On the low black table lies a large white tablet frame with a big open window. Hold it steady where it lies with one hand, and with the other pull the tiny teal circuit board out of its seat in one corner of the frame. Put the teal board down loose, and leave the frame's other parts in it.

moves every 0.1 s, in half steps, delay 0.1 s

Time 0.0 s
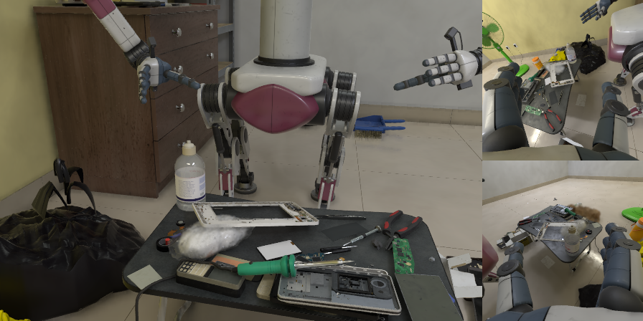C521 R452555525552526419416501446126t500425645i523574647m500574647r477574647e390470552 L604544502405523479489539592126t500576645i523426647m500426647r477426647e645457488

hold
Li500498499r500498499
Li500490495r500490495
Li500486493r500486493
Li500480489r500480489
Li500485491r500485491
Li500487491r500487491
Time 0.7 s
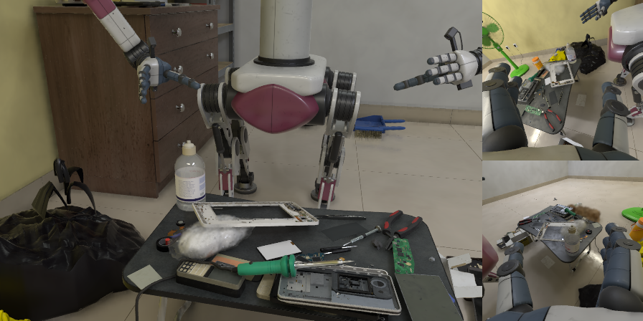C521 R452555525552526419416501446126t500425645i523574647m500574647r477574647e390470552 L604544502405523479490539592126t500576645i523412640m500426647r477412640e645457488

Li500491493r500491493
hold
Rt500501500i500499500m500499500r500499500 Lt500499500m500501500
R508500489501500503500t500509500i500491500m500491500r500491500 L492506494502500496500t500495500m500505500
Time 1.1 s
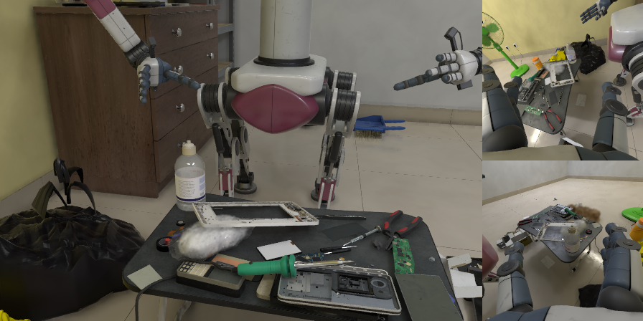C521 R452555525552526419416501446126t500425645i523574647m500574647r477574647e390470552 L604544502405523479490539592126t500576645i523399630m500426647r477398630e645457488

R519500472500502504500t500512500i500488500m500488500r500488500 L481514485506498489500m500505500
R533502450500502509500t500511499i500489499m500489499r500489499 L465524472509496482500t500495500m500505500
R548504430501502514500t500508499i500490499m500490499r500490499 L450534462515496476500t500496500m500504500
R557502419502504517500t500507500i500496500m500496500r500496500 L442540456518494471500t500496500m500505500
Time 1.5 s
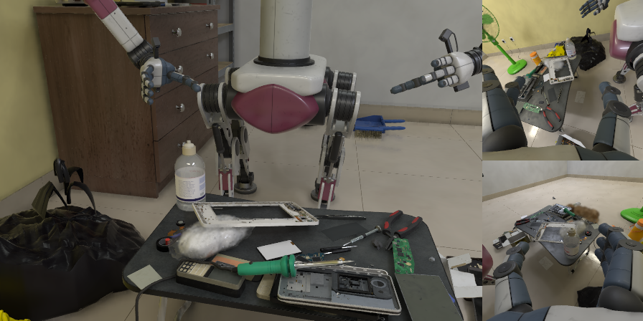C521 R456555519550528418415498447109t500435645i523562647m500562647r477562647e390471550 L600547499407531479491536593121t500571645i523398630m500432647r477398630e642455485

R557502417501504519500t500506500i500495500m500495500r500495500 L440542455516492470500m500504500
R559502418501502519500t500505500i500499500m500499500r500499500 L440540455516492470500t500497500m500504500
R560502416502502517500t500504501i500493500m500493500r500493500 L440540455516492470500t500497500m500504500
R558502416502502517500t500500499i500497500m500497500r500497500 L440542455514492469500t500497500m500504500e449482464
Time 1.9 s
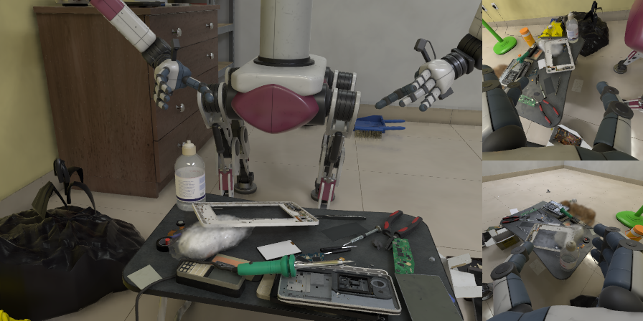C521 R469556502544535417415487449096t500442645i523556647m500556647r477556647e395473540 L587556489417552480493526596111t500567645i523398630m500437647r477398630e632451475

R557502417502502517500t500502499 L440542455514492469500t500497500m500504500e445486466
R557502417502502517500t500511500i500494500m500494500r500494500 L440540455514490469500t500497500m500504500
R557504417504502518500t500502500i500501500m500501500r500501500e557504426 L440540455514490469500t500497500m500504500
R557512417504502518500i500501500m500501500r500501500e576494404 L439542457514490469500t500497500m500504500
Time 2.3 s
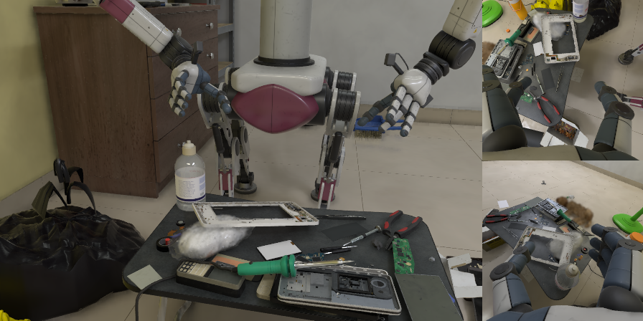C521 R480557486539540417416479450091t500444645i523553647m500553647r477553647e403476527 L576565481430569481492518598104t500563646i523398630m500441647r477398630e620448468

R557520419503502520500i500503500m500503500r500503500e597486390 L440544455514488469500t500497500m500504500
R554534424503502520500e607488401 L442546456512488468500t500497499m500504500
R550544427505502521500e600500431 L444548457511488467500t500497499m500504500
R545558433505502521500 L445552459511488467500t500496500m500504500
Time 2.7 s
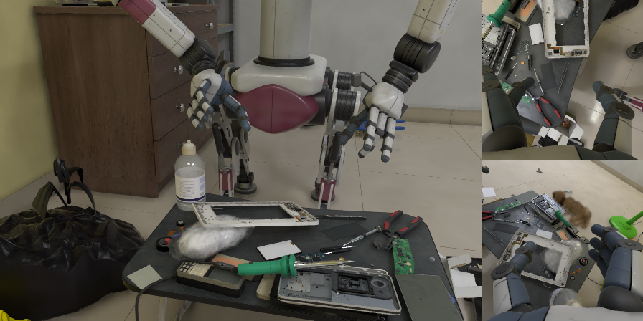C521 R493562466531547418420467450089t500446645i523553647m500553647r477553647e423475507 L562576470451586485486509599095t500559646i523398630m500446647r477398630e600448462

R540570442506502519500 L446556460510486469500t500496500m500505500
R537578452506502519500 L450558462508486468500t500496500m500505500
R532582456504502518500 L452560463508488468500t500496500m500505500
R527578462504500514500 L454556467507490474500t500496500m500505500
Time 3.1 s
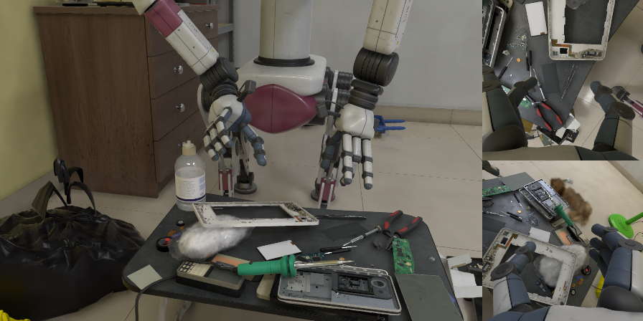C521 R502576453523554419425458450089t500446645i523553647m500553647r477553647e441481501 L551588462474596489478505598086t500556645i523398630m500452647r477398630e573453462

R522568471504500509500 L461550470504492484500t500496500m500505500
R517554477 L471538478500496491500t500496500m500505500
R511540483 L481528485t500496500m500505500
R507524490 L490516490t500495500m500505500
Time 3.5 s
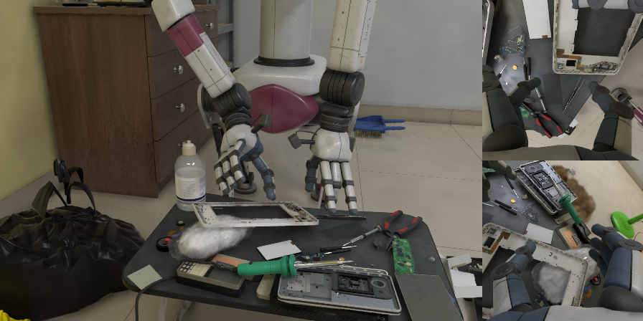C521 R507590446519557420428453449089t500446645i523553647m500553647r477553647e456490504 L543598456487599492474504596078t500552645i523398630m500457647r477398630e558463468

L497506496t500495500m500505500
Lt500496500m500505500
Lt500496500m500505500
Lt500496500m500505500
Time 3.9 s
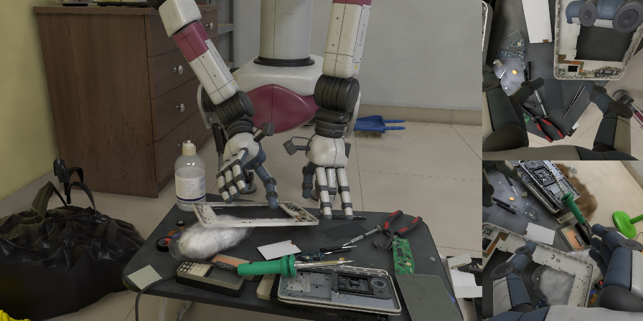C521 R508594444519557420428453449089t500446645i523553647m500553647r477553647e459492506 L541601455488599491474505596066t500547645i523398630m500463647r477398630e557465469

Lt500496500m500505500
Lt500495500m500505500
Lt500495500m500505500
R498504499 Lt500495500m500505500
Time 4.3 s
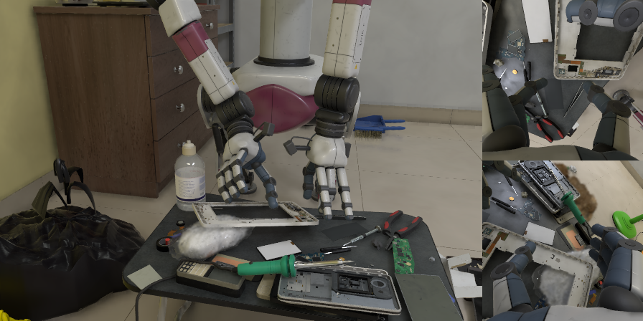C521 R508594444519557420428453449089t500446645i523553647m500553647r477553647e459492506 L541601455488599491474505596056t500543645i523398630m500468647r477398630e557465469

R494514499 Lt500495500m500505500
R492524498 Lt500495500m500505500
R492528498 Lt500495500m500505500
R496526500 Lt500495500m500505500
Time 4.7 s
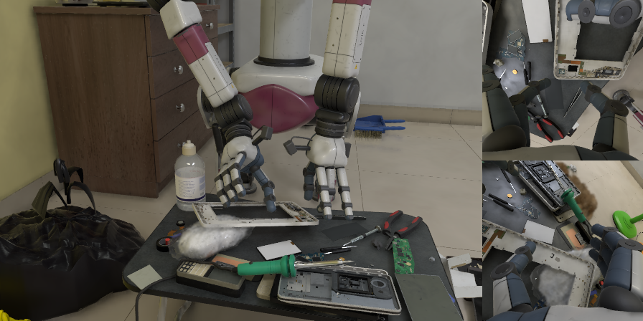C521 R507597444519557420428453449089t500446645i523553647m500553647r477553647e460494507 L542601455488599491474505596045t500538645i523398630m500474647r477398630e557465469

R497524501 Lt500495500m500505500
R500518500 Lt500495500m500505500
R499514502 Lt500495500m500505500
R499510502 Lt500495500m500506500
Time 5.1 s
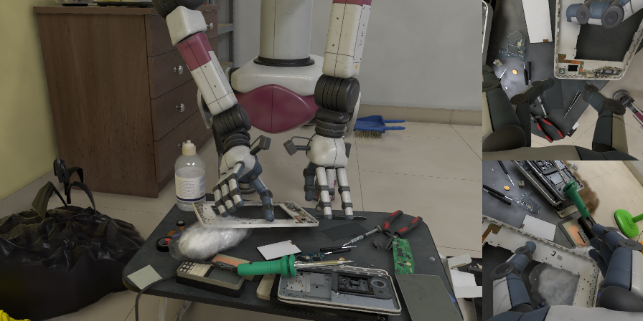C521 R506601444519557420428453449089t500446645i523553647m500553647r477553647e464498511 L542601455488599491474505596036t500533645i523398630m500479647r477398630e557465469

R500508500 Lt500494500m500506500
R500506500 Lt500494500m500506500
R500506500t500499499 Lt500494500m500505500
R500506500 Lt500494500
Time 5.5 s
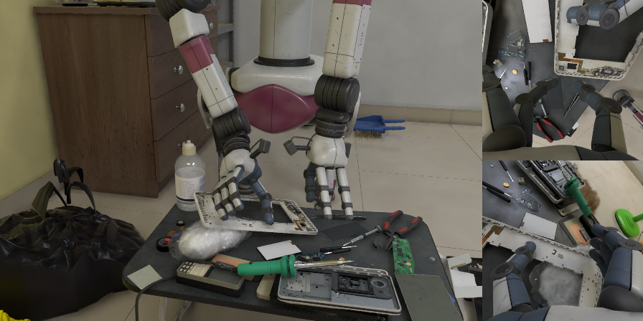C521 R506604444519557420428453449089t500446645i523553647m500553647r477553647e465500513 L542601455488599491474505596022t500526645i523398630m500486647r477398630e557465469

R500506500 Lt500494500
R500506500t500498500 Lt500494500
Lt500494500
R499506502t500497500 Lt500494500
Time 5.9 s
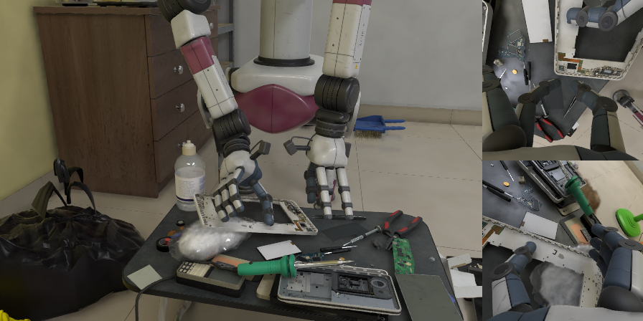C521 R506604444519557420427454449089t500447644i523553647m500553647r477553647e466501513 L542601455488599491474505596012t500520645i523398630m500490647r477398630e557465469

Lt500494500
Lt500498499m500502499
Rt500496500 Lt500495498i500501500m500508497r500501500
Lt500498500i500499499m500500499r500499499
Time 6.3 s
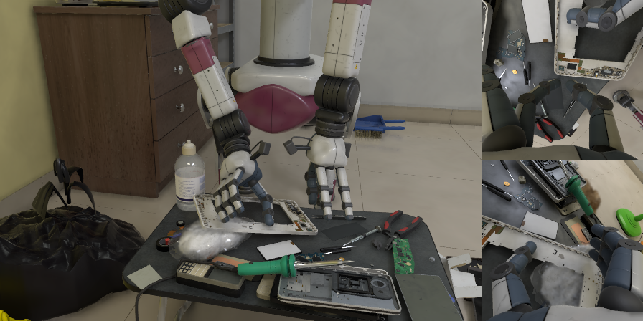C521 R506605444519557420427454449088t500447645i523553647m500553647r477553647e467501514 L542601455488599491474505596006t500514645i523398630m500490647r477398630e558465469

R498504499t500495500 L497506496i500498498m500498501r500498498
R498506499 L494520494499500502500
L492528494
R500508500t500495500 L492528494499500502500
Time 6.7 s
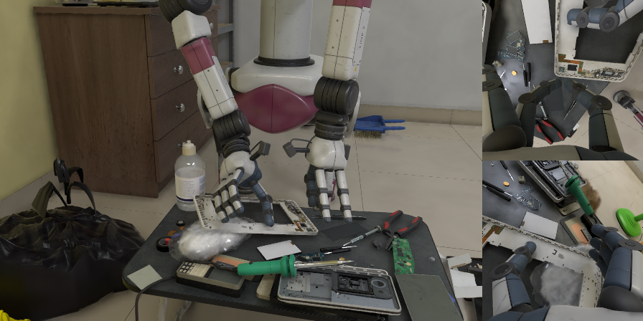C521 R506605444520557420427454449089t500446645i523553647m500553647r477553647e467501514 L541603454487599491474505596003t500512645i523400631m500491646r477400631e558467470

L492522494
R499506502 L495516497
Rt500494500 L497510496
hold
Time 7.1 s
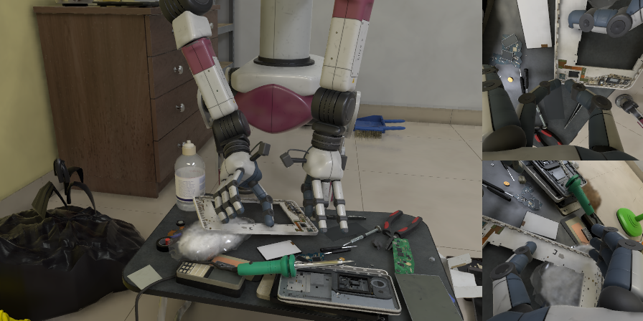C521 R506605444520557420427454449088t500447645i523553647m500553647r477553647e467501514 L539608453487599491474505596004t500512645i523399631m500490647r477399631e559473472

Rt500493500
R499508502 L500500500
Rt500493500
hold
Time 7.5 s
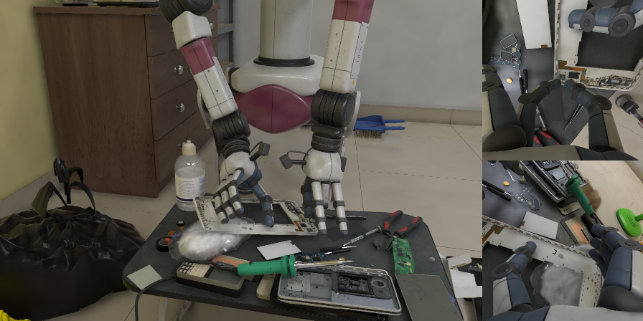C521 R506605444520557420427454449089t500447645i523553647m500553647r477553647e467501514 L539608453487599491474505596004t500512645i523399631m500490647r477399631e559474473

Rt500492499
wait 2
Rt500491499 L503506499
L503510499
L503512499
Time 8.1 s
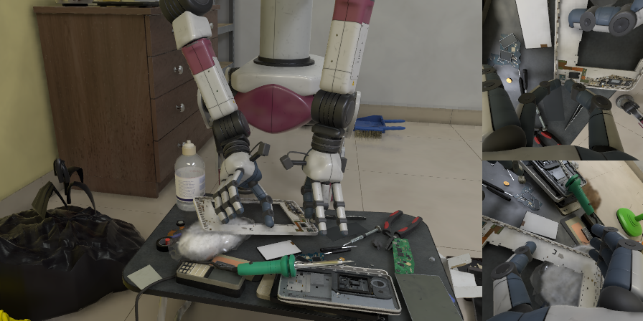C521 R506605444520557420427454449089t500446645i523553647m500553647r477553647e467501514 L540609453487599491474505596004t500512645i523399631m500490647r477399631e560474473

L503510499
L503512499
Rt500491498 L499512497
L498510499
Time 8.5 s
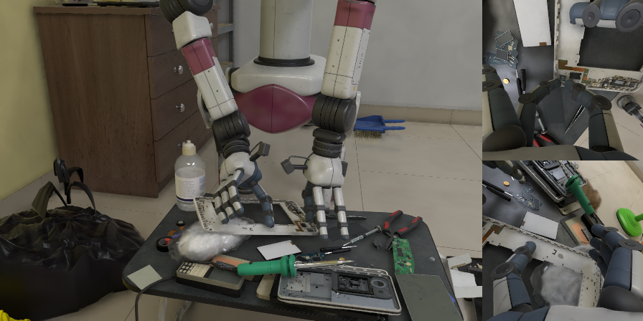C521 R506605444520557420427454449089t500446645i523553647m500553647r477553647e467501514 L540611453487599491474505596004t500512645i523399631m500490647r477399631e561477474

L497508501
R499506502 L498506499
Rt500492499 L498506499
R499508502 L500506500
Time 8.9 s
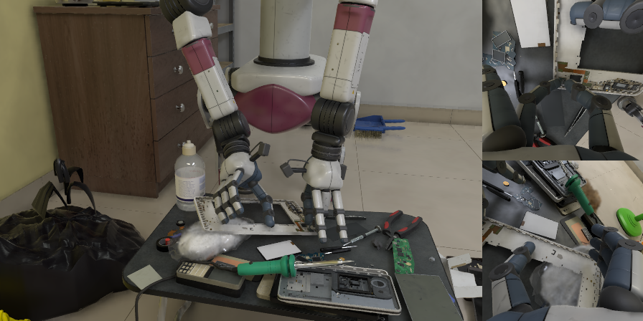C521 R506605444520557420427454449091t500445644i523553647m500553647r477553647e467501514 L540613453487599491474505596004t500512645i523399631m500490647r477399631e561479475

L500506500
hold
Rt500493500 L498506499
L498506499
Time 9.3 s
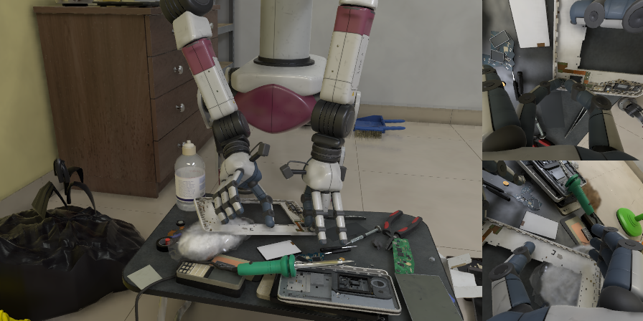C521 R506605444520557420427454449091t500444644i523553647m500553647r477553647e467501515 L540614453487599491474505596004t500512645i523399631m500490647r477399631e561480476

L500502500
Rt500494499
Rt500494499
hold
Lm500498500
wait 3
Lm500499501
hold
R499508502t500494500 L500504500
hold
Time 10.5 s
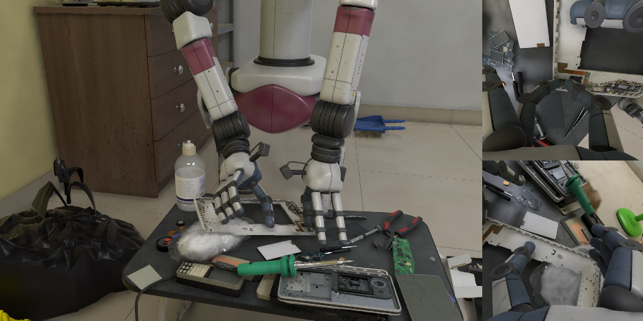C521 R506605444520557420427454449091t500445645i523553647m500553647r477553647e467501515 L540614453487599491474506596004t500512645i523399631m500490646r477399631e561480476

Rt500495500 Lm500498501
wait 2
Rt500495499 Lt500495500i500498498m500504501r500498498
hold
Lt500495500m500505500
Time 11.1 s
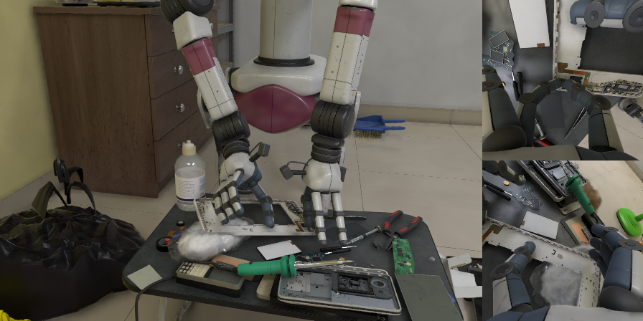C521 R506605444520557420427455449090t500445645i523553647m500553647r477553647e468502515 L540614453487599490474506596001t500510645i523399631m500492647r477399631e561480476

Lt500497499i500498498m500504498r500498498
R499508502 Lt500495497i500500499m500508496r500500499
L500504500i500501501r500501501
Li500501501r500501501
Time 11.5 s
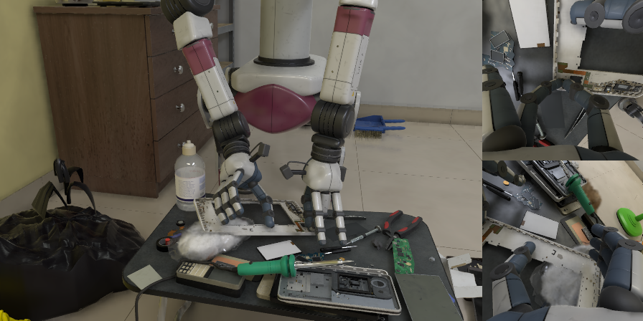C521 R506606444520557420427455449090t500445645i523553647m500553647r477553647e468502515 L540614453487599491474506596000t500510645i523402633m500492647r477402633e561480476

Lt500495498i500501500m500508496r500501500
Li500502501m500509496r500502501
L499502502t500495498i500502502m500510495r500502502
Lt500494497i500507505m500512494r500507505
L500500500t500493497m500513494
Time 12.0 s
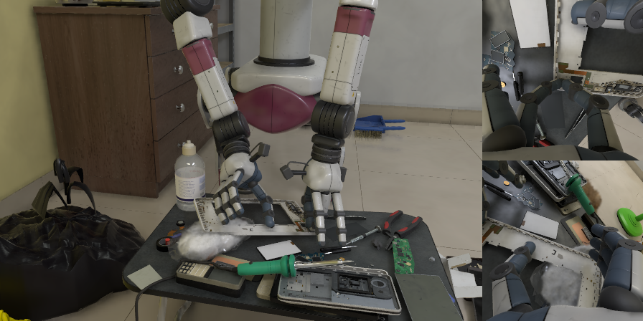C521 R506605444520557420427455449090t500445645i523553647m500553647r477553647e468502515 L540614453487599491474506596000t500507644i523404635m500493646r477404635e561480476

Lt500493496m500514493
L499498502t500491496i500505503m500516492r500505503
L500494500t500490496i500505503m500516492r500505503
L500494500t500490495i500506503m500517491r500506503
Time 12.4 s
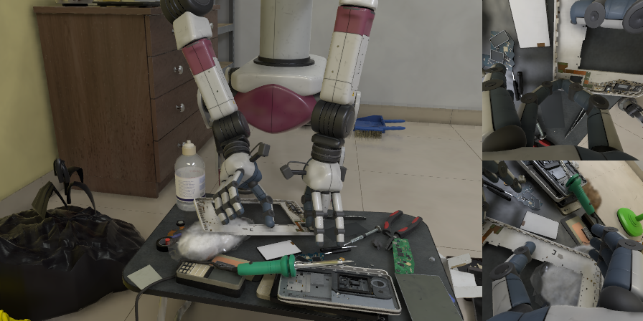C521 R506605444520557421427455449090t500445645i523553647m500553647r477553647e468502515 L540614453487599491474505596000t500507644i523411639m500494646r477411639e561480476

L500492500i500506503r500506503
L502490501t500490495i500505503r500505503
L503486499i500505503r500505503
L504484500t500493497i500506503m500513494r500506503
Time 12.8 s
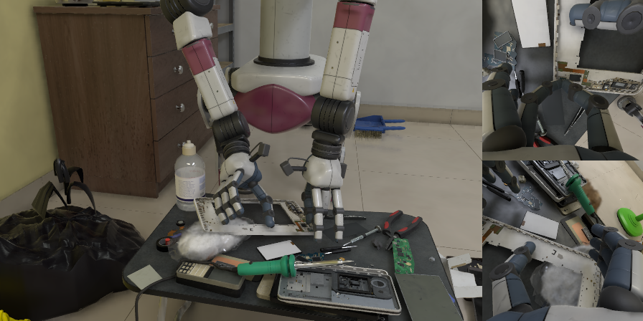C521 R506605444520557420427455449090t500445645i523553647m500553647r477553647e468502515 L540612453487599491474506596000t500507644i523417643m500494646r477417643e561477474

L504480502t500501500m500502499
Rt500495500 L502476501i500499499r500499499
L504478502i500493496r500493496
L504484500i500490495r500490495
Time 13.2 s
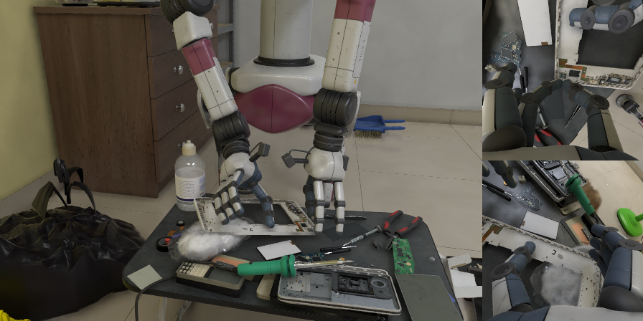C521 R506605444520557420427455449090t500445645i523553647m500553647r477553647e468502515 L540608453487599491474506596000t500508644i523423646m500494646r477423646e560472472

Lt500499499i500491495r500491495
Li500494496r500494496
Li500496498r500496498
L500500500i500497498r500497498
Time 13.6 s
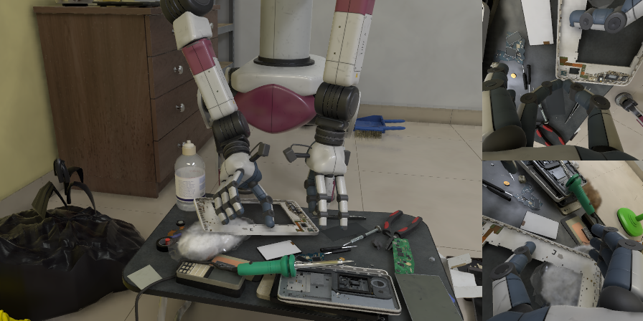C521 R506605444520557421427455449090t500446645i523553647m500553647r477553647e468502515 L541605453487599491474506596000t500509644i523412640m500494646r477412640e560469470

Rt500494500
L500504500
L500516500t500499500i500496497m500501500r500496497
L498528499t500502500i500491494m500497500r500491494
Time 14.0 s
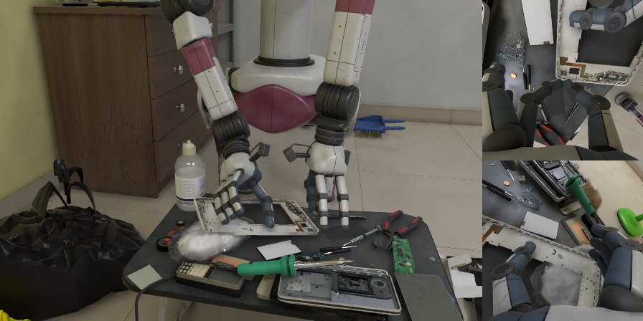C521 R506605444520557421427455449090t500445645i523553647m500553647r477553647e467502515 L541605453487599491474506596000t500509644i523410638m500494646r477410638e560470470

L498528499t500504501i500490493m500495501r500490493
L497522501t500503501i500492493r500492493
L497516501m500498501
Rt500494499 L497514501i500498498r500498498
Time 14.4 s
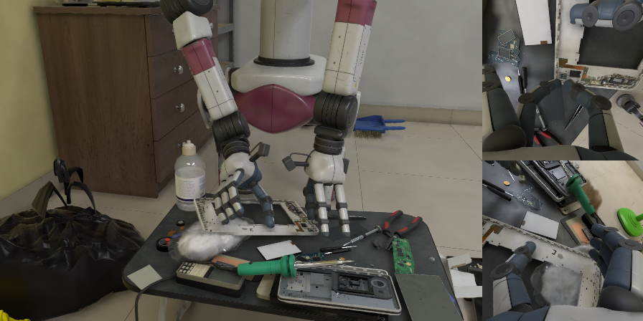C521 R506605444520557421427455449090t500446645i523553647m500553647r477553647e467502515 L541610453487599491474505596003t500511644i523399631m500490647r477399631e561475473

Li500498498r500498498
hold
hold
L500502500
L500506500i500497498r500497498
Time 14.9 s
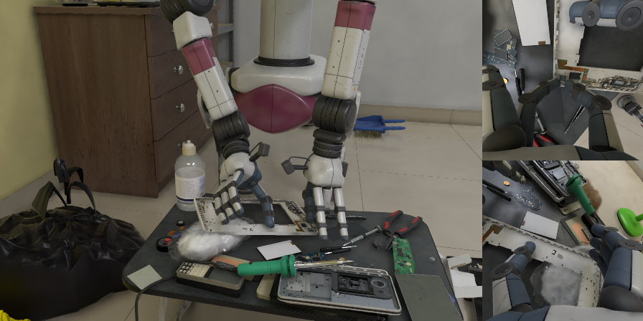C521 R506605444520557421427455449090t500445645i523553647m500553647r477553647e467502515 L540611454487599491474505596005t500512645i523402633m500489647r477402633e561477474

L500510500
L498510499i500496496r500496496
L499508497
L500506500
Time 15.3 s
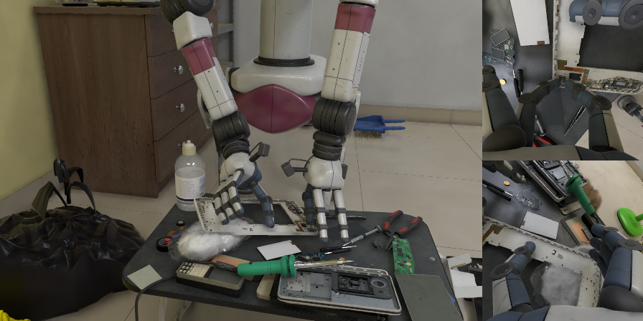C521 R506605444520557421427455449090t500445645i523553647m500553647r477553647e467502515 L540613453487599491474505596005t500512645i523400631m500489647r477400631e561479475

L500506500
L498506499
L498506499
L500506500
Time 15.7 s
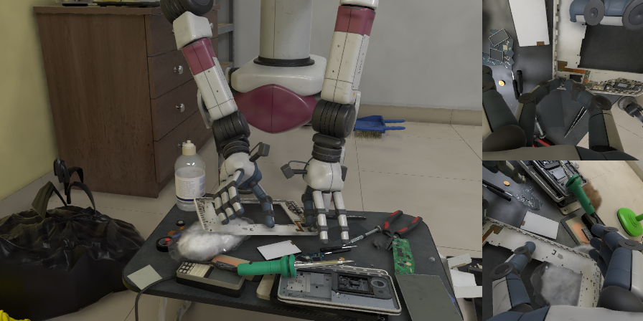C521 R506605444520557421427455449090t500445645i523553647m500553647r477553647e467502515 L540614453487599491474505596004t500512645i523398629m500490647r477398629e562480476

L499508502
L500502500m500499500
hold
hold
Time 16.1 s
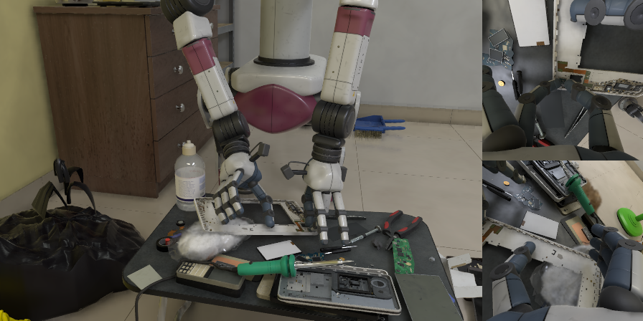C521 R506605444520557420427455449090t500445645i523553647m500553647r477553647e468502515 L540614453487599491474506596004t500512645i523398629m500490646r477398629e562480476

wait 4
L500502500
L500504500
hold
L500506500
Lm500498501
hold
Lt500499500
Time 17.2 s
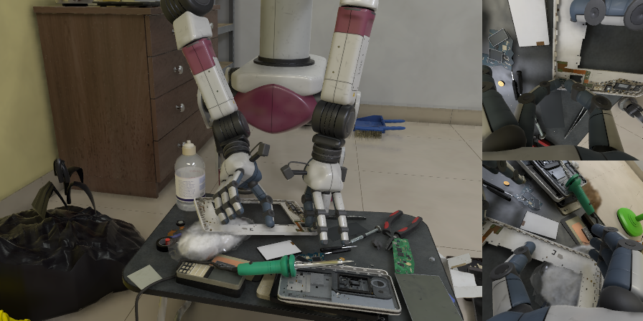C521 R506605444520557420427455449090t500445645i523553647m500553647r477553647e468502515 L540614453487599491474505596003t500512645i523398629m500490646r477398629e562480476

hold
Lt500497500m500501501
Lt500495500m500504500
Lt500498500
L499506497t500501500m500505500
Lt500496498i500501501m500506497r500501501
Lt500491496i500504504m500512494r500504504
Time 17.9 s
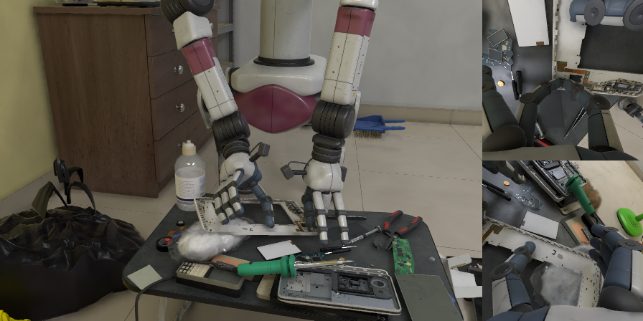C521 R506605444520557420427455449090t500445645i523553647m500553647r477553647e468502515 L540614453487599491474505596001t500510645i523398629m500492647r477398629e562480476

Lt500486494i500506505m500518490r500506505
Li500506505r500506505
L501504498i500506505r500506505
Li500506505r500506505
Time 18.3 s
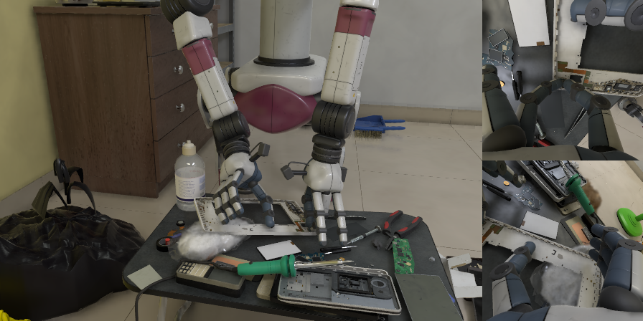C521 R506605444520557420427455449090t500445645i523553647m500553647r477553647e468502515 L540614453487599491473505596000t500511645i523403634m500493647r477403634e562481476

Li500507505r500507505
hold
hold
L501502498i500504503r500504503
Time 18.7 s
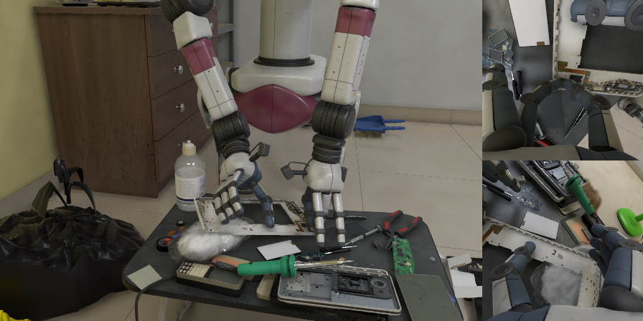C521 R506605444520557420427455449090t500445645i523553647m500553647r477553647e468502515 L540614453487599491473505596000t500511645i523411640m500493647r477411640e562480476

Li500505503r500505503
Li500504502r500504502
R499506502t500495500 Li500500499r500500499
Li500501500r500501500
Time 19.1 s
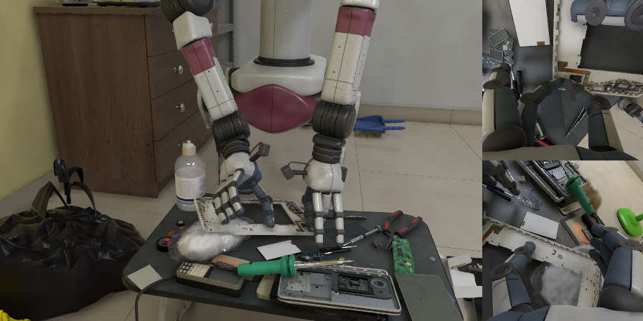C521 R506605444520557420427455449090t500445645i523553647m500553647r477553647e468502515 L540614453487599491473505596000t500510645i523415642m500493647r477415642e562480476

R497508501 Li500504502r500504502
Li500506503r500506503
hold
L500500500i500504502r500504502
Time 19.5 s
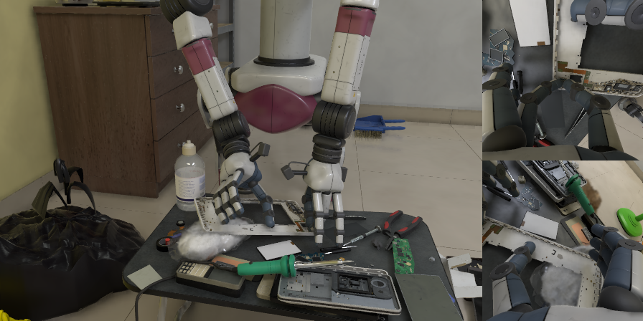C521 R506605444520557420427455449090t500445645i523553647m500553647r477553647e467501515 L540614453487599491473505596000t500510645i523419644m500493647r477419644e562480476

Li500503501r500503501
R499508502
L500500500
hold
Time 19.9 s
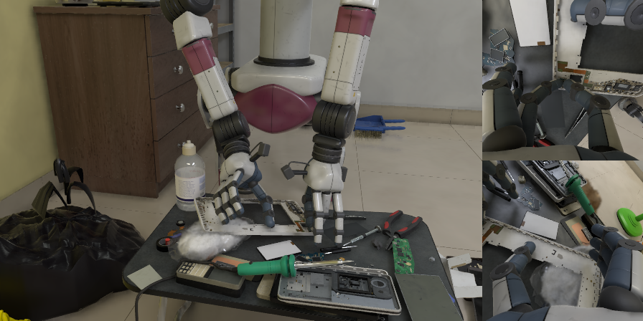C521 R506605444520557420427455449090t500445645i523553647m500553647r477553647e467501515 L540614453487599491473505596000t500510645i523423645m500493647r477423645e562480476

hold
L500498500
L500496500
L500496500
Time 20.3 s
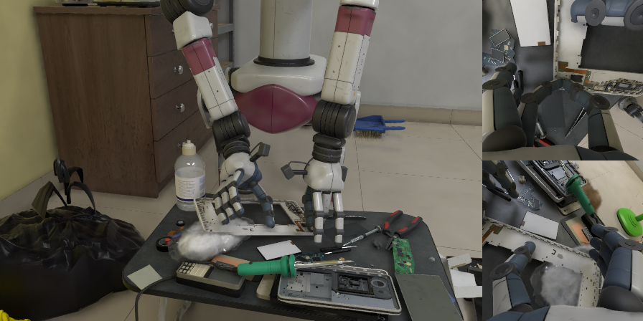C521 R506605444520557421427455449090t500445645i523553647m500553647r477553647e468502515 L540613453487599490473506596000t500507644i523423645m500495645r477423645e562480475

L501496503t500489495
L502494501
L502492501
L502488501
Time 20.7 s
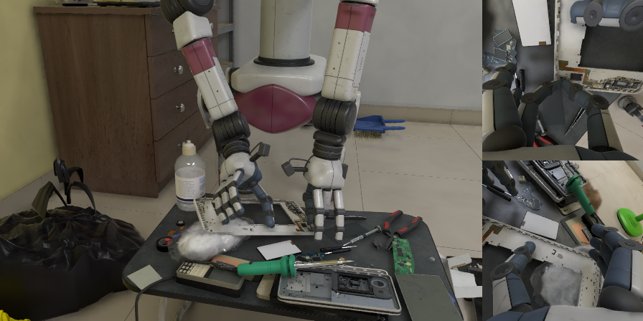C521 R506605444520557421427455449090t500445645i523553647m500553647r477553647e468502515 L540612453487599491474506596000t500507644i523423645m500495645r477423645e561478474

L502486501
L502484501
L503484499t500495498i500506502m500508496r500506502
L503488499t500500499i500501501m500501499r500501501
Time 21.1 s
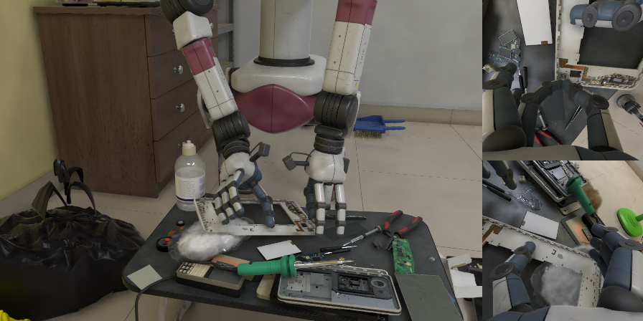C521 R506605444520557421427455449090t500445645i523553647m500553647r477553647e468502515 L541609453487599490474506596000t500507644i523423645m500495645r477423645e561474472

L502492501i500494497r500494497
L502496501t500500499i500489495m500502499r500489495
Li500489494r500489494
Li500491496r500491496
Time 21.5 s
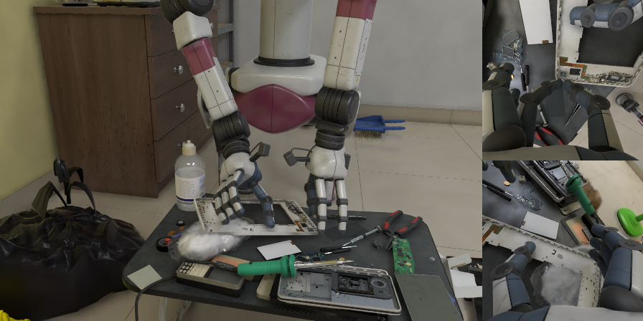C521 R506605444520557421427455449090t500445645i523553647m500553647r477553647e468502515 L541607453487599491474506596000t500509644i523418643m500494646r477418643e560472471

Rt500496499 Lt500498500i500494497r500494497
Lt500499501i500484489m500501501r500484489
hold
Lt500501500m500499500
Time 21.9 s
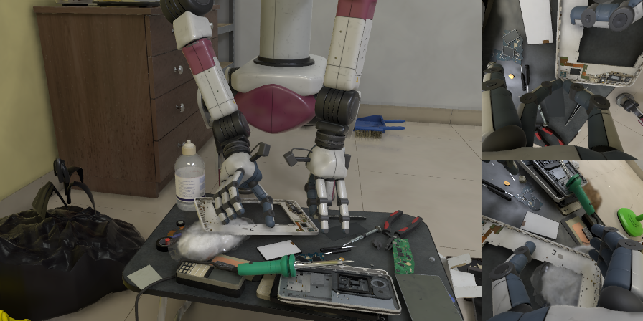C521 R506605444520557421427455449090t500445645i523553647m500553647r477553647e468501515 L541607453487599491474505596000t500509645i523404635m500493646r477404635e560472471

Lt500495498i500498498m500508496r500498498
L498502499t500490495i500502502m500516492r500502502
Lt500487494i500506505m500519490r500506505
L500502500t500494497i500509507m500509496r500509507
Rt500496500 Lt500499499m500502499
L500506500502500501500t500500499i500504503m500501500r500504503
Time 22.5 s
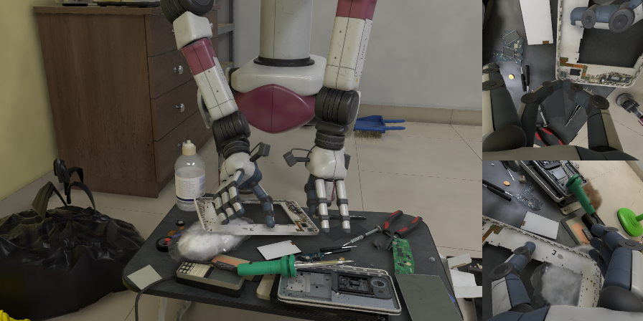C521 R506605444520557421427455449090t500445644i523553647m500553647r477553647e468502515 L541607453487599491474506596000t500508644i523403634m500495645r477403634e560472471

L497516501t500502500i500496497m500498500r500496497
L497522501503502499500t500504501m500495501
L498520499503502499500i500490492m500495501r500490492
L498516499
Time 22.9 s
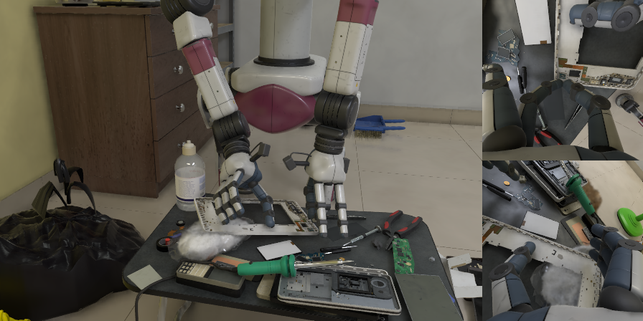C521 R506605444520557421427455449090t500445644i523553647m500553647r477553647e468502515 L541610453487599492474504596000t500510644i523406636m500492646r477406636e562475473

Rt500496501 L498512499502500501500i500496496r500496496
L497512501i500497497r500497497
L498510499
L498508499t500499500m500501500
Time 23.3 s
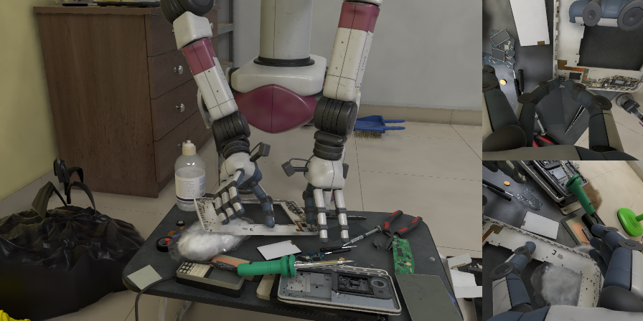C521 R506605444520557421427455449090t500446645i523553647m500553647r477553647e468502515 L540612453486599494474503597005t500512645i523400631m500489647r477400631e563479474

L500506500
L500506500
Rt500495499 L500506500
hold
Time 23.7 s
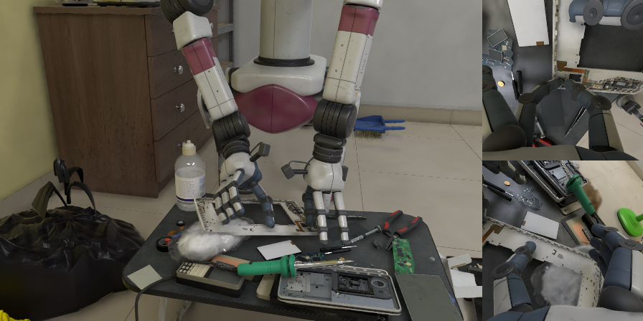C521 R507605444520557421427455449089t500446646i523553647m500553647r477553647e467501515 L540614453486599493474503597004t500512645i523398629m500490647r477398629e563480475

hold
hold
L498502499
Lt500495500m500505500
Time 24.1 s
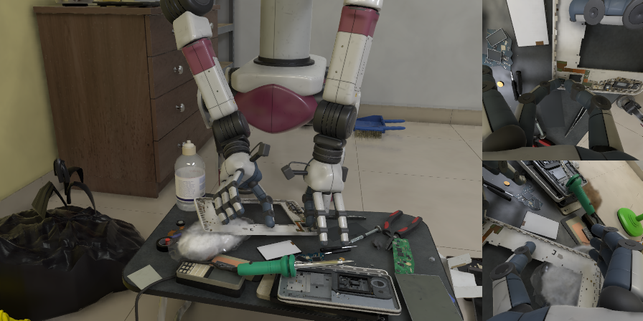C521 R506605444520557421427455449090t500445645i523553647m500553647r477553647e468501515 L540614453486599493474503597003t500511645i523398629m500490647r477398629e563481475

L499502497m500505500
L502502496t500495500m500505500
L502502496t500495498i500501501m500508497r500501501
Lt500490496i500505504m500515493r500505504
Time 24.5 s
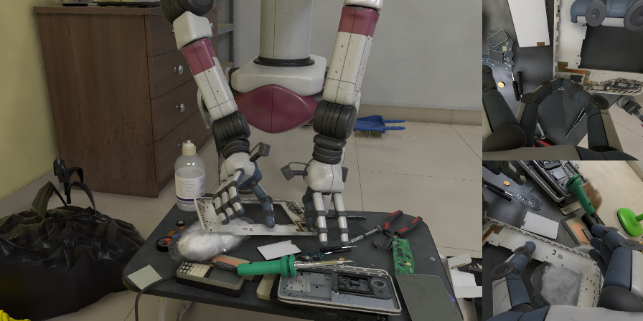C521 R506605444520557421427455449090t500445645i523553647m500553647r477553647e468502515 L540614453486599493474503597000t500509645i523398629m500493647r477398629e564481475

L499504497t500486493i500506505m500521489r500506505
Li500506505r500506505
Li500506505r500506505
L500504500i500507505r500507505
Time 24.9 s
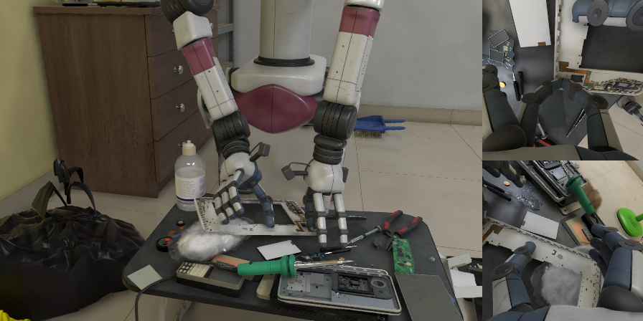C521 R506605444520557421427455449090t500445645i523553647m500553647r477553647e468502515 L540614453486599494474503597000t500507645i523403634m500495647r477403634e564481475

Li500507505r500507505
Li500507504r500507504
Li500507504r500507504
Li500507504r500507504
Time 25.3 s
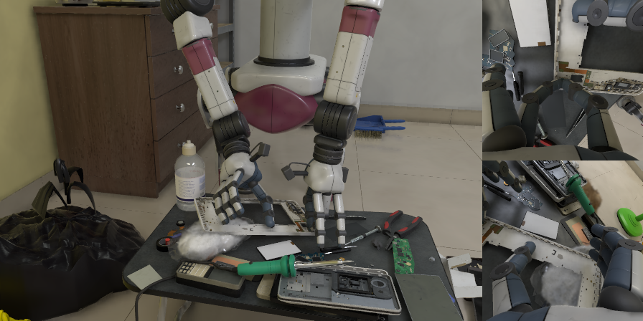C521 R506605444520557421427455449090t500445645i523553647m500553647r477553647e468502515 L540614453486599493474503597000t500507645i523411639m500495647r477411639e564481475

Li500507504r500507504
L500502500i500506503r500506503
L500498500
L500496500i500503501r500503501
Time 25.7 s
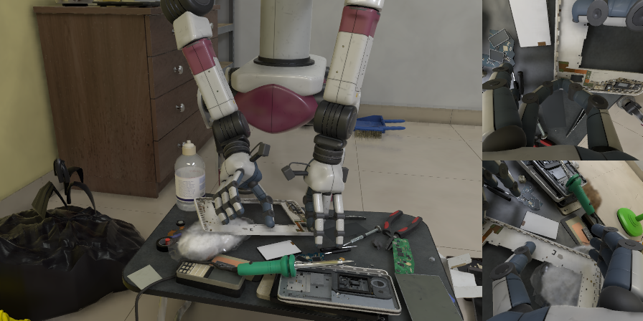C521 R506605444520557421427455449090t500446645i523553647m500553647r477553647e468502515 L540614453486599493474503597000t500507645i523419644m500495647r477419644e564481475

L500492500i500502501r500502501
L502490501
L503488499
L503484499
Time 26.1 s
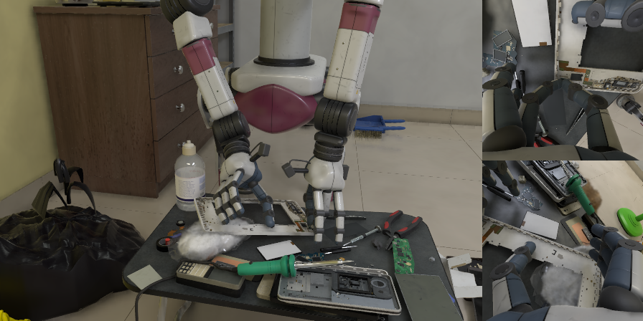C521 R506605444520557421427455449090t500446645i523553647m500553647r477553647e468502515 L541612453486599493474503597000t500507645i523422645m500495647r477422645e563478474

Rt500495499 L503482499
L504484502
L502488501
Rt500495500 L502492501
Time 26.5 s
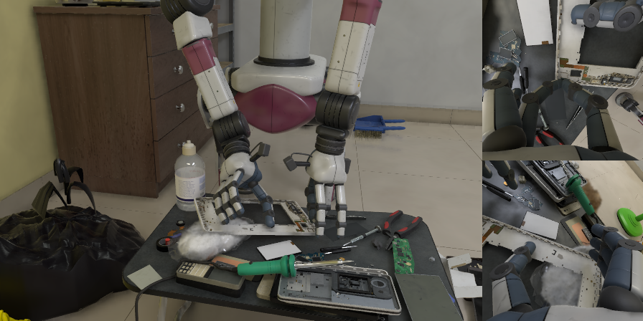C521 R506605444520557420427455449090t500445645i523553647m500553647r477553647e468502515 L541608453486599493474503597000t500507645i523422645m500495647r477422645e563474472

L501494498
hold
hold
hold
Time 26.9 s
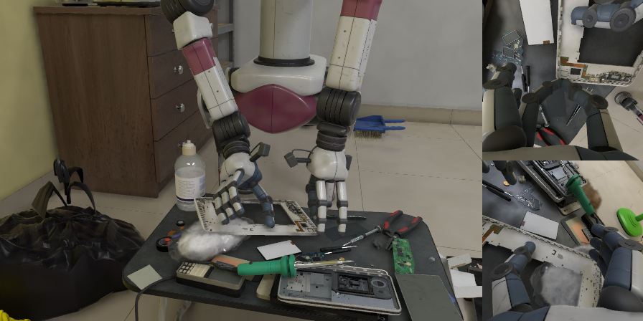C521 R506605444520557420427455449090t500445645i523553647m500553647r477553647e468502515 L541607453486599493474503597000t500507645i523422645m500495647r477422645e563472471

L500504491498500495500
L500506482497500489500
L499508468495498484500
L499510459492498480500
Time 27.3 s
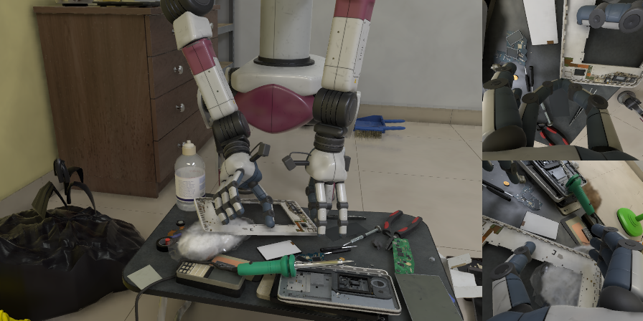C521 R506605444520557420427455449090t500445645i523553647m500553647r477553647e468502515 L542608450491599492474506597000t500507645i523422645m500495647r477422645e560473472

L498516461491498482500
L498524470494500486500
L499528481
L498524490
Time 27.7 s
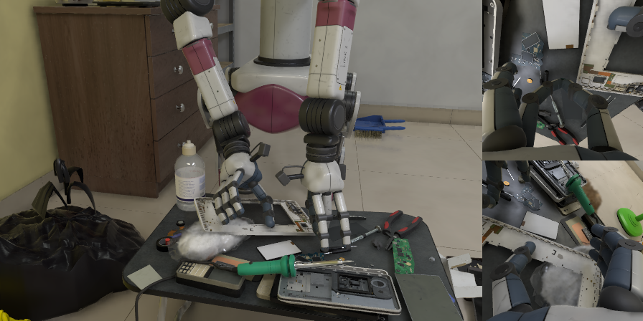C521 R506605444520557421427455449090t500445645i523553647m500553647r477553647e468502515 L541611442503599488475513596000t500507645i523422645m500495647r477422645e553480479

L503518495498500499500
L501512498
L500508500
L500506500
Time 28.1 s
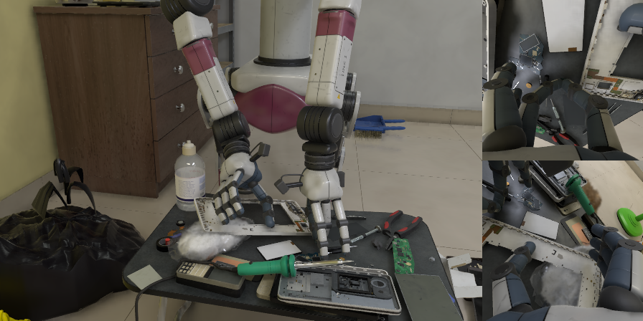C521 R506605444520557420427455449090t500445645i523553647m500553647r477553647e468502515 L542615441504599487475514596000t500507645i523422645m500495647r477422645e555487483

hold
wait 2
Lt500490495i500498499m500517491r500498499
Lt500501498i500488494m500503496r500488494
Lt500513500i500482489m500488499r500482489
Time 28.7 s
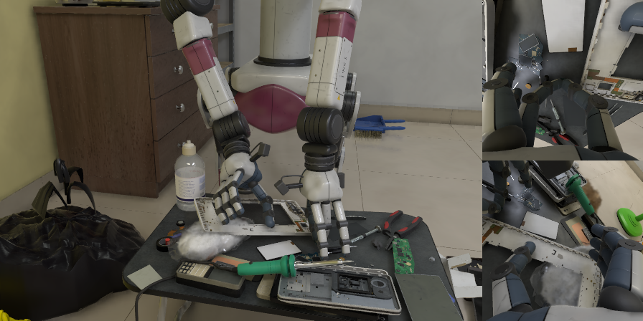C521 R506605444520557420427455449090t500445645i523553647m500553647r477553647e468502515 L542615442504599487475514596000t500507645i523422645m500495647r477422645e555487484

Lt500517500i500484490m500482500r500484490
Lt500515501i500488491r500488491
Lt500511501i500490492r500490492
Rt500496500 Lt500508501
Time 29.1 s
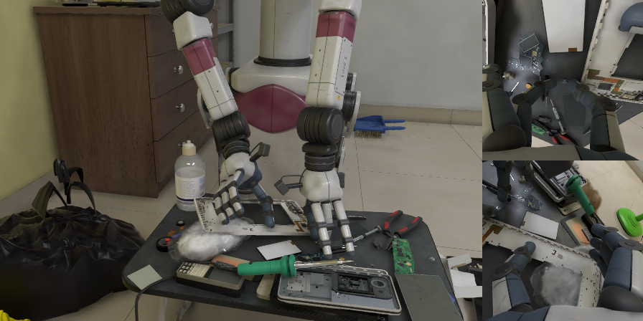C521 R506605444520557420427455449090t500445645i523553647m500553647r477553647e468502515 L542615441504599487475514596020t500519644i523404634m500481646r477404634e555487484

Lt500508501
Lt500508501i500499499r500499499
Lt500508501e509500496
Le517500493
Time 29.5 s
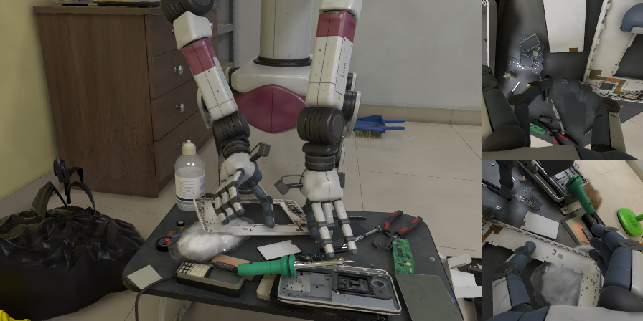C521 R506605444520557421427455449089t500446645i523553647m500553647r477553647e468502515 L542615441504599487475514596027t500522644i523397629m500477646r477397629e555487484

Rt500495500 Lt500508501
Lt500508502e516502495
Le522504493
Lt500508502e523504494
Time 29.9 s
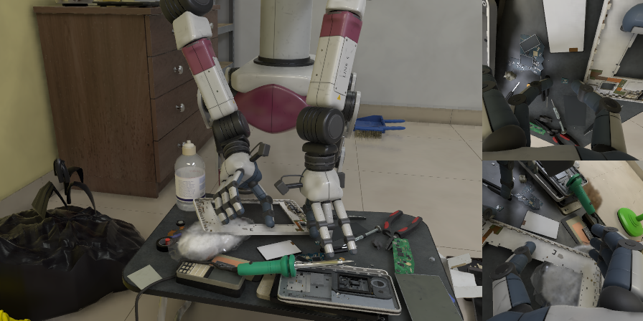C521 R506605444520558421427455449090t500445645i523553647m500553647r477553647e467501515 L542615441504599487475514596029t500524644i523398629m500477646r477398629e558487482

Le522506498
Le522508498
Le522508501
Lt500507502e524510501
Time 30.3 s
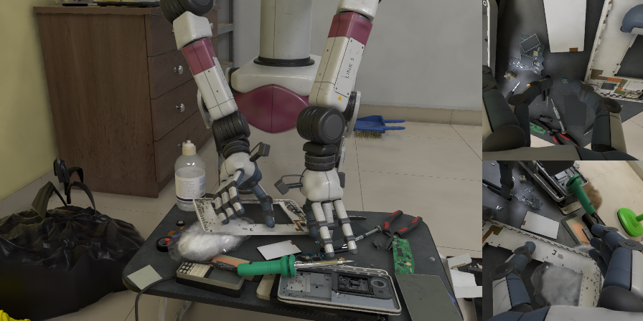C521 R506605444520558421427455449090t500445645i523553647m500553647r477553647e467501515 L542615441504599487475514596030t500525644i523398629m500477646r477398629e563488481

Le523512503
Le525514504
Lt500507502e524516506
Le522516509
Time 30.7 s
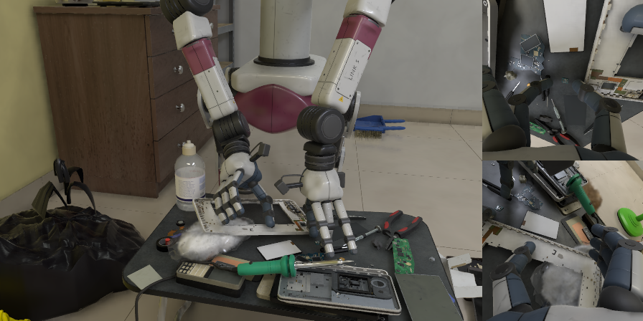C521 R506605444520557421427455449090t500445645i523553647m500553647r477553647e467502515 L542615441504599487475514596030t500525645i523397629m500477646r477397629e568490481

Rt500496500 Le523518512
Le522520514
Le519520515
Le518520517
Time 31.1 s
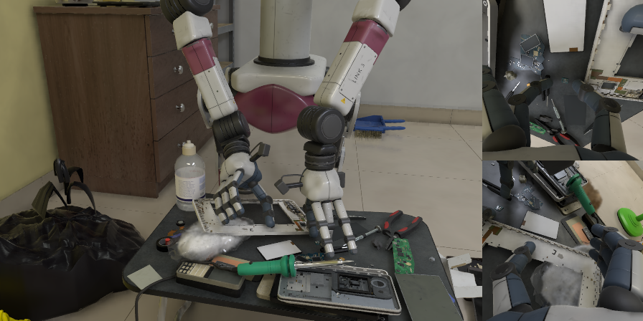C521 R506605444520557421427455449090t500445645i523553647m500553647r477553647e467502515 L542614441504599487475514596031t500525645i523397629m500477646r477397629e573493483

R498504499
R498502499 L500502504
R498498499 L500498504t500506501
R498492499t500496499 L499490502
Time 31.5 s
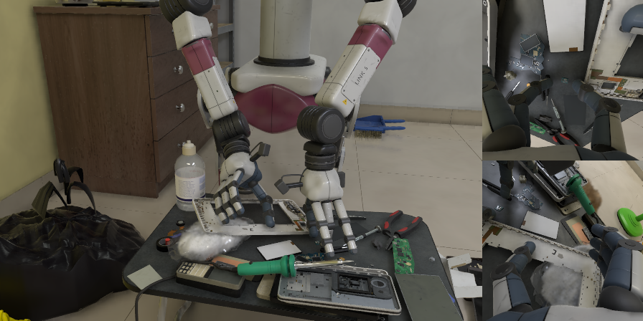C521 R506605444520558421427455449090t500445645i523553647m500553647r477553647e467501514 L542614441504599487475514596031t500526645i523397629m500477646r477397629e576495484

R498480499 L498474499e529482484
R498464499t500499499 L501458498t500500501
R500444500t500503500 L510438507495500502500t500496499
R498428504 L523420517488500505500t500495499e595438458
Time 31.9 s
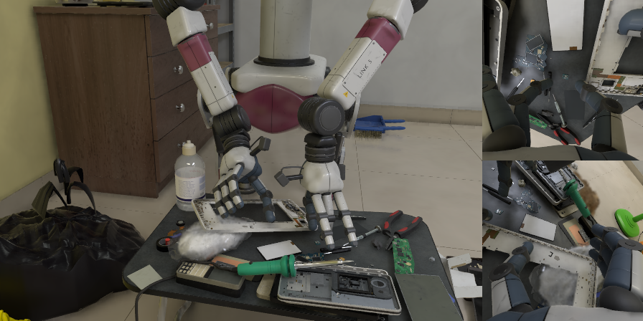C521 R506601444519557420428453449094t500442644i523553647m500553647r477553647e463497510 L542609441503599486475514596036t500530646i523397629m500477646r477397629e582491480

R499418506 L538416527479500509500e615442475
R498416508 L549422535473500513500t500497499e623456499
R498424508e454448471 L548434537473500513500e612472514
R496438507498498499500e460460481 L542444531476500512500
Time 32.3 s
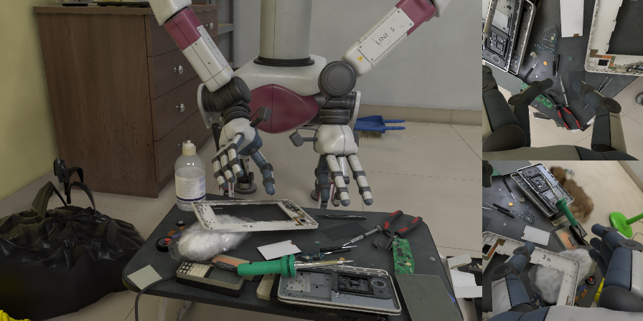C521 R506584445519557420428453449091t500444645i523553647m500553647r477553647e452484500 L549591446498596472474527593031t500526645i523397629m500477646r477397629e605479474

R496456507t500501500e473470488 L533458524480500508500
R498466504499498497500 L521468516486498506500e519466490
R498482504 L513482509e488458471
R500494500498500499500 L506494501e488474480
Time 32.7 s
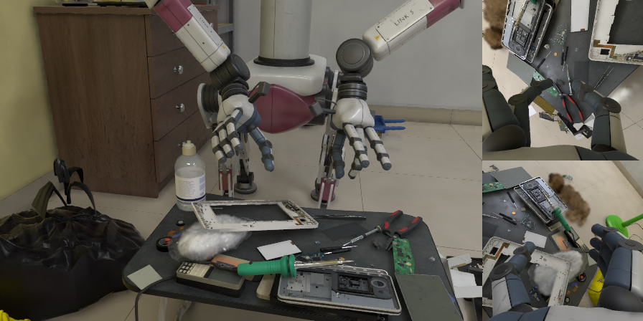C521 R505572446520557420428453449090t500445645i523553647m500553647r477553647e445476497 L555581451491590457471539588030t500525645i523397629m500477646r477397629e619474476

hold
R500502500
L500502500
hold
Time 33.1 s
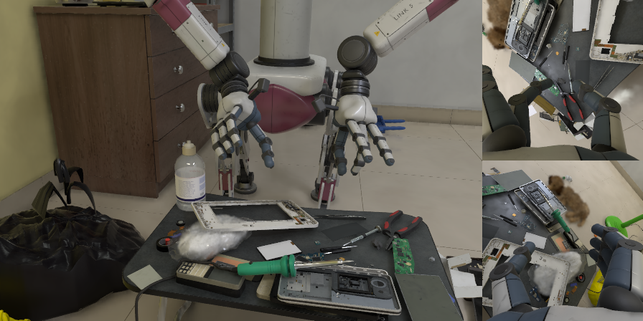C521 R505571446520556420428453449090t500445645i523553647m500553647r477553647e445476497 L556580451491590457471539587030t500525645i523397629m500477646r477397629e617471474

hold
hold
hold
hold
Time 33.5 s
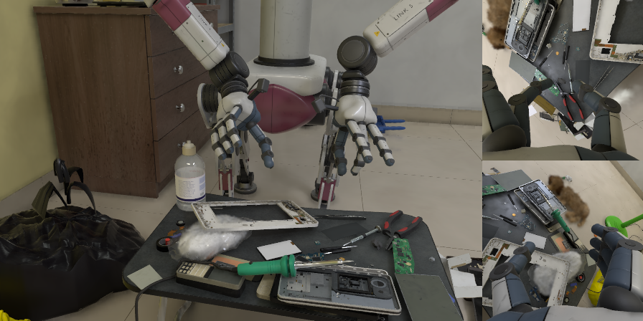C521 R505572446520556420428453449090t500445645i523553647m500553647r477553647e445476497 L556580451491590457471539587030t500525645i523397629m500477646r477397629e617471474

hold
hold
hold
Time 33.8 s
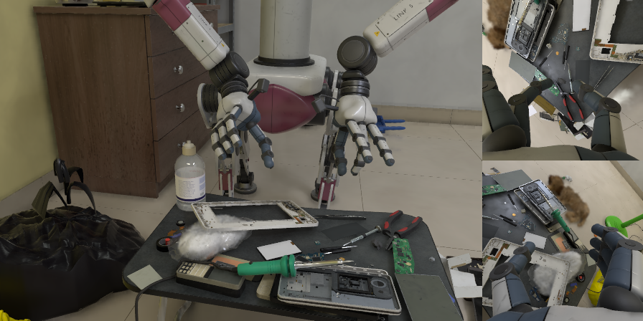C521 R505572446520556420428453449090t500445645i523553647m500553647r477553647e445476497 L556580451491590457471539587030t500525645i523397629m500477646r477397629e617471474

hold
hold
hold
hold
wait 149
done
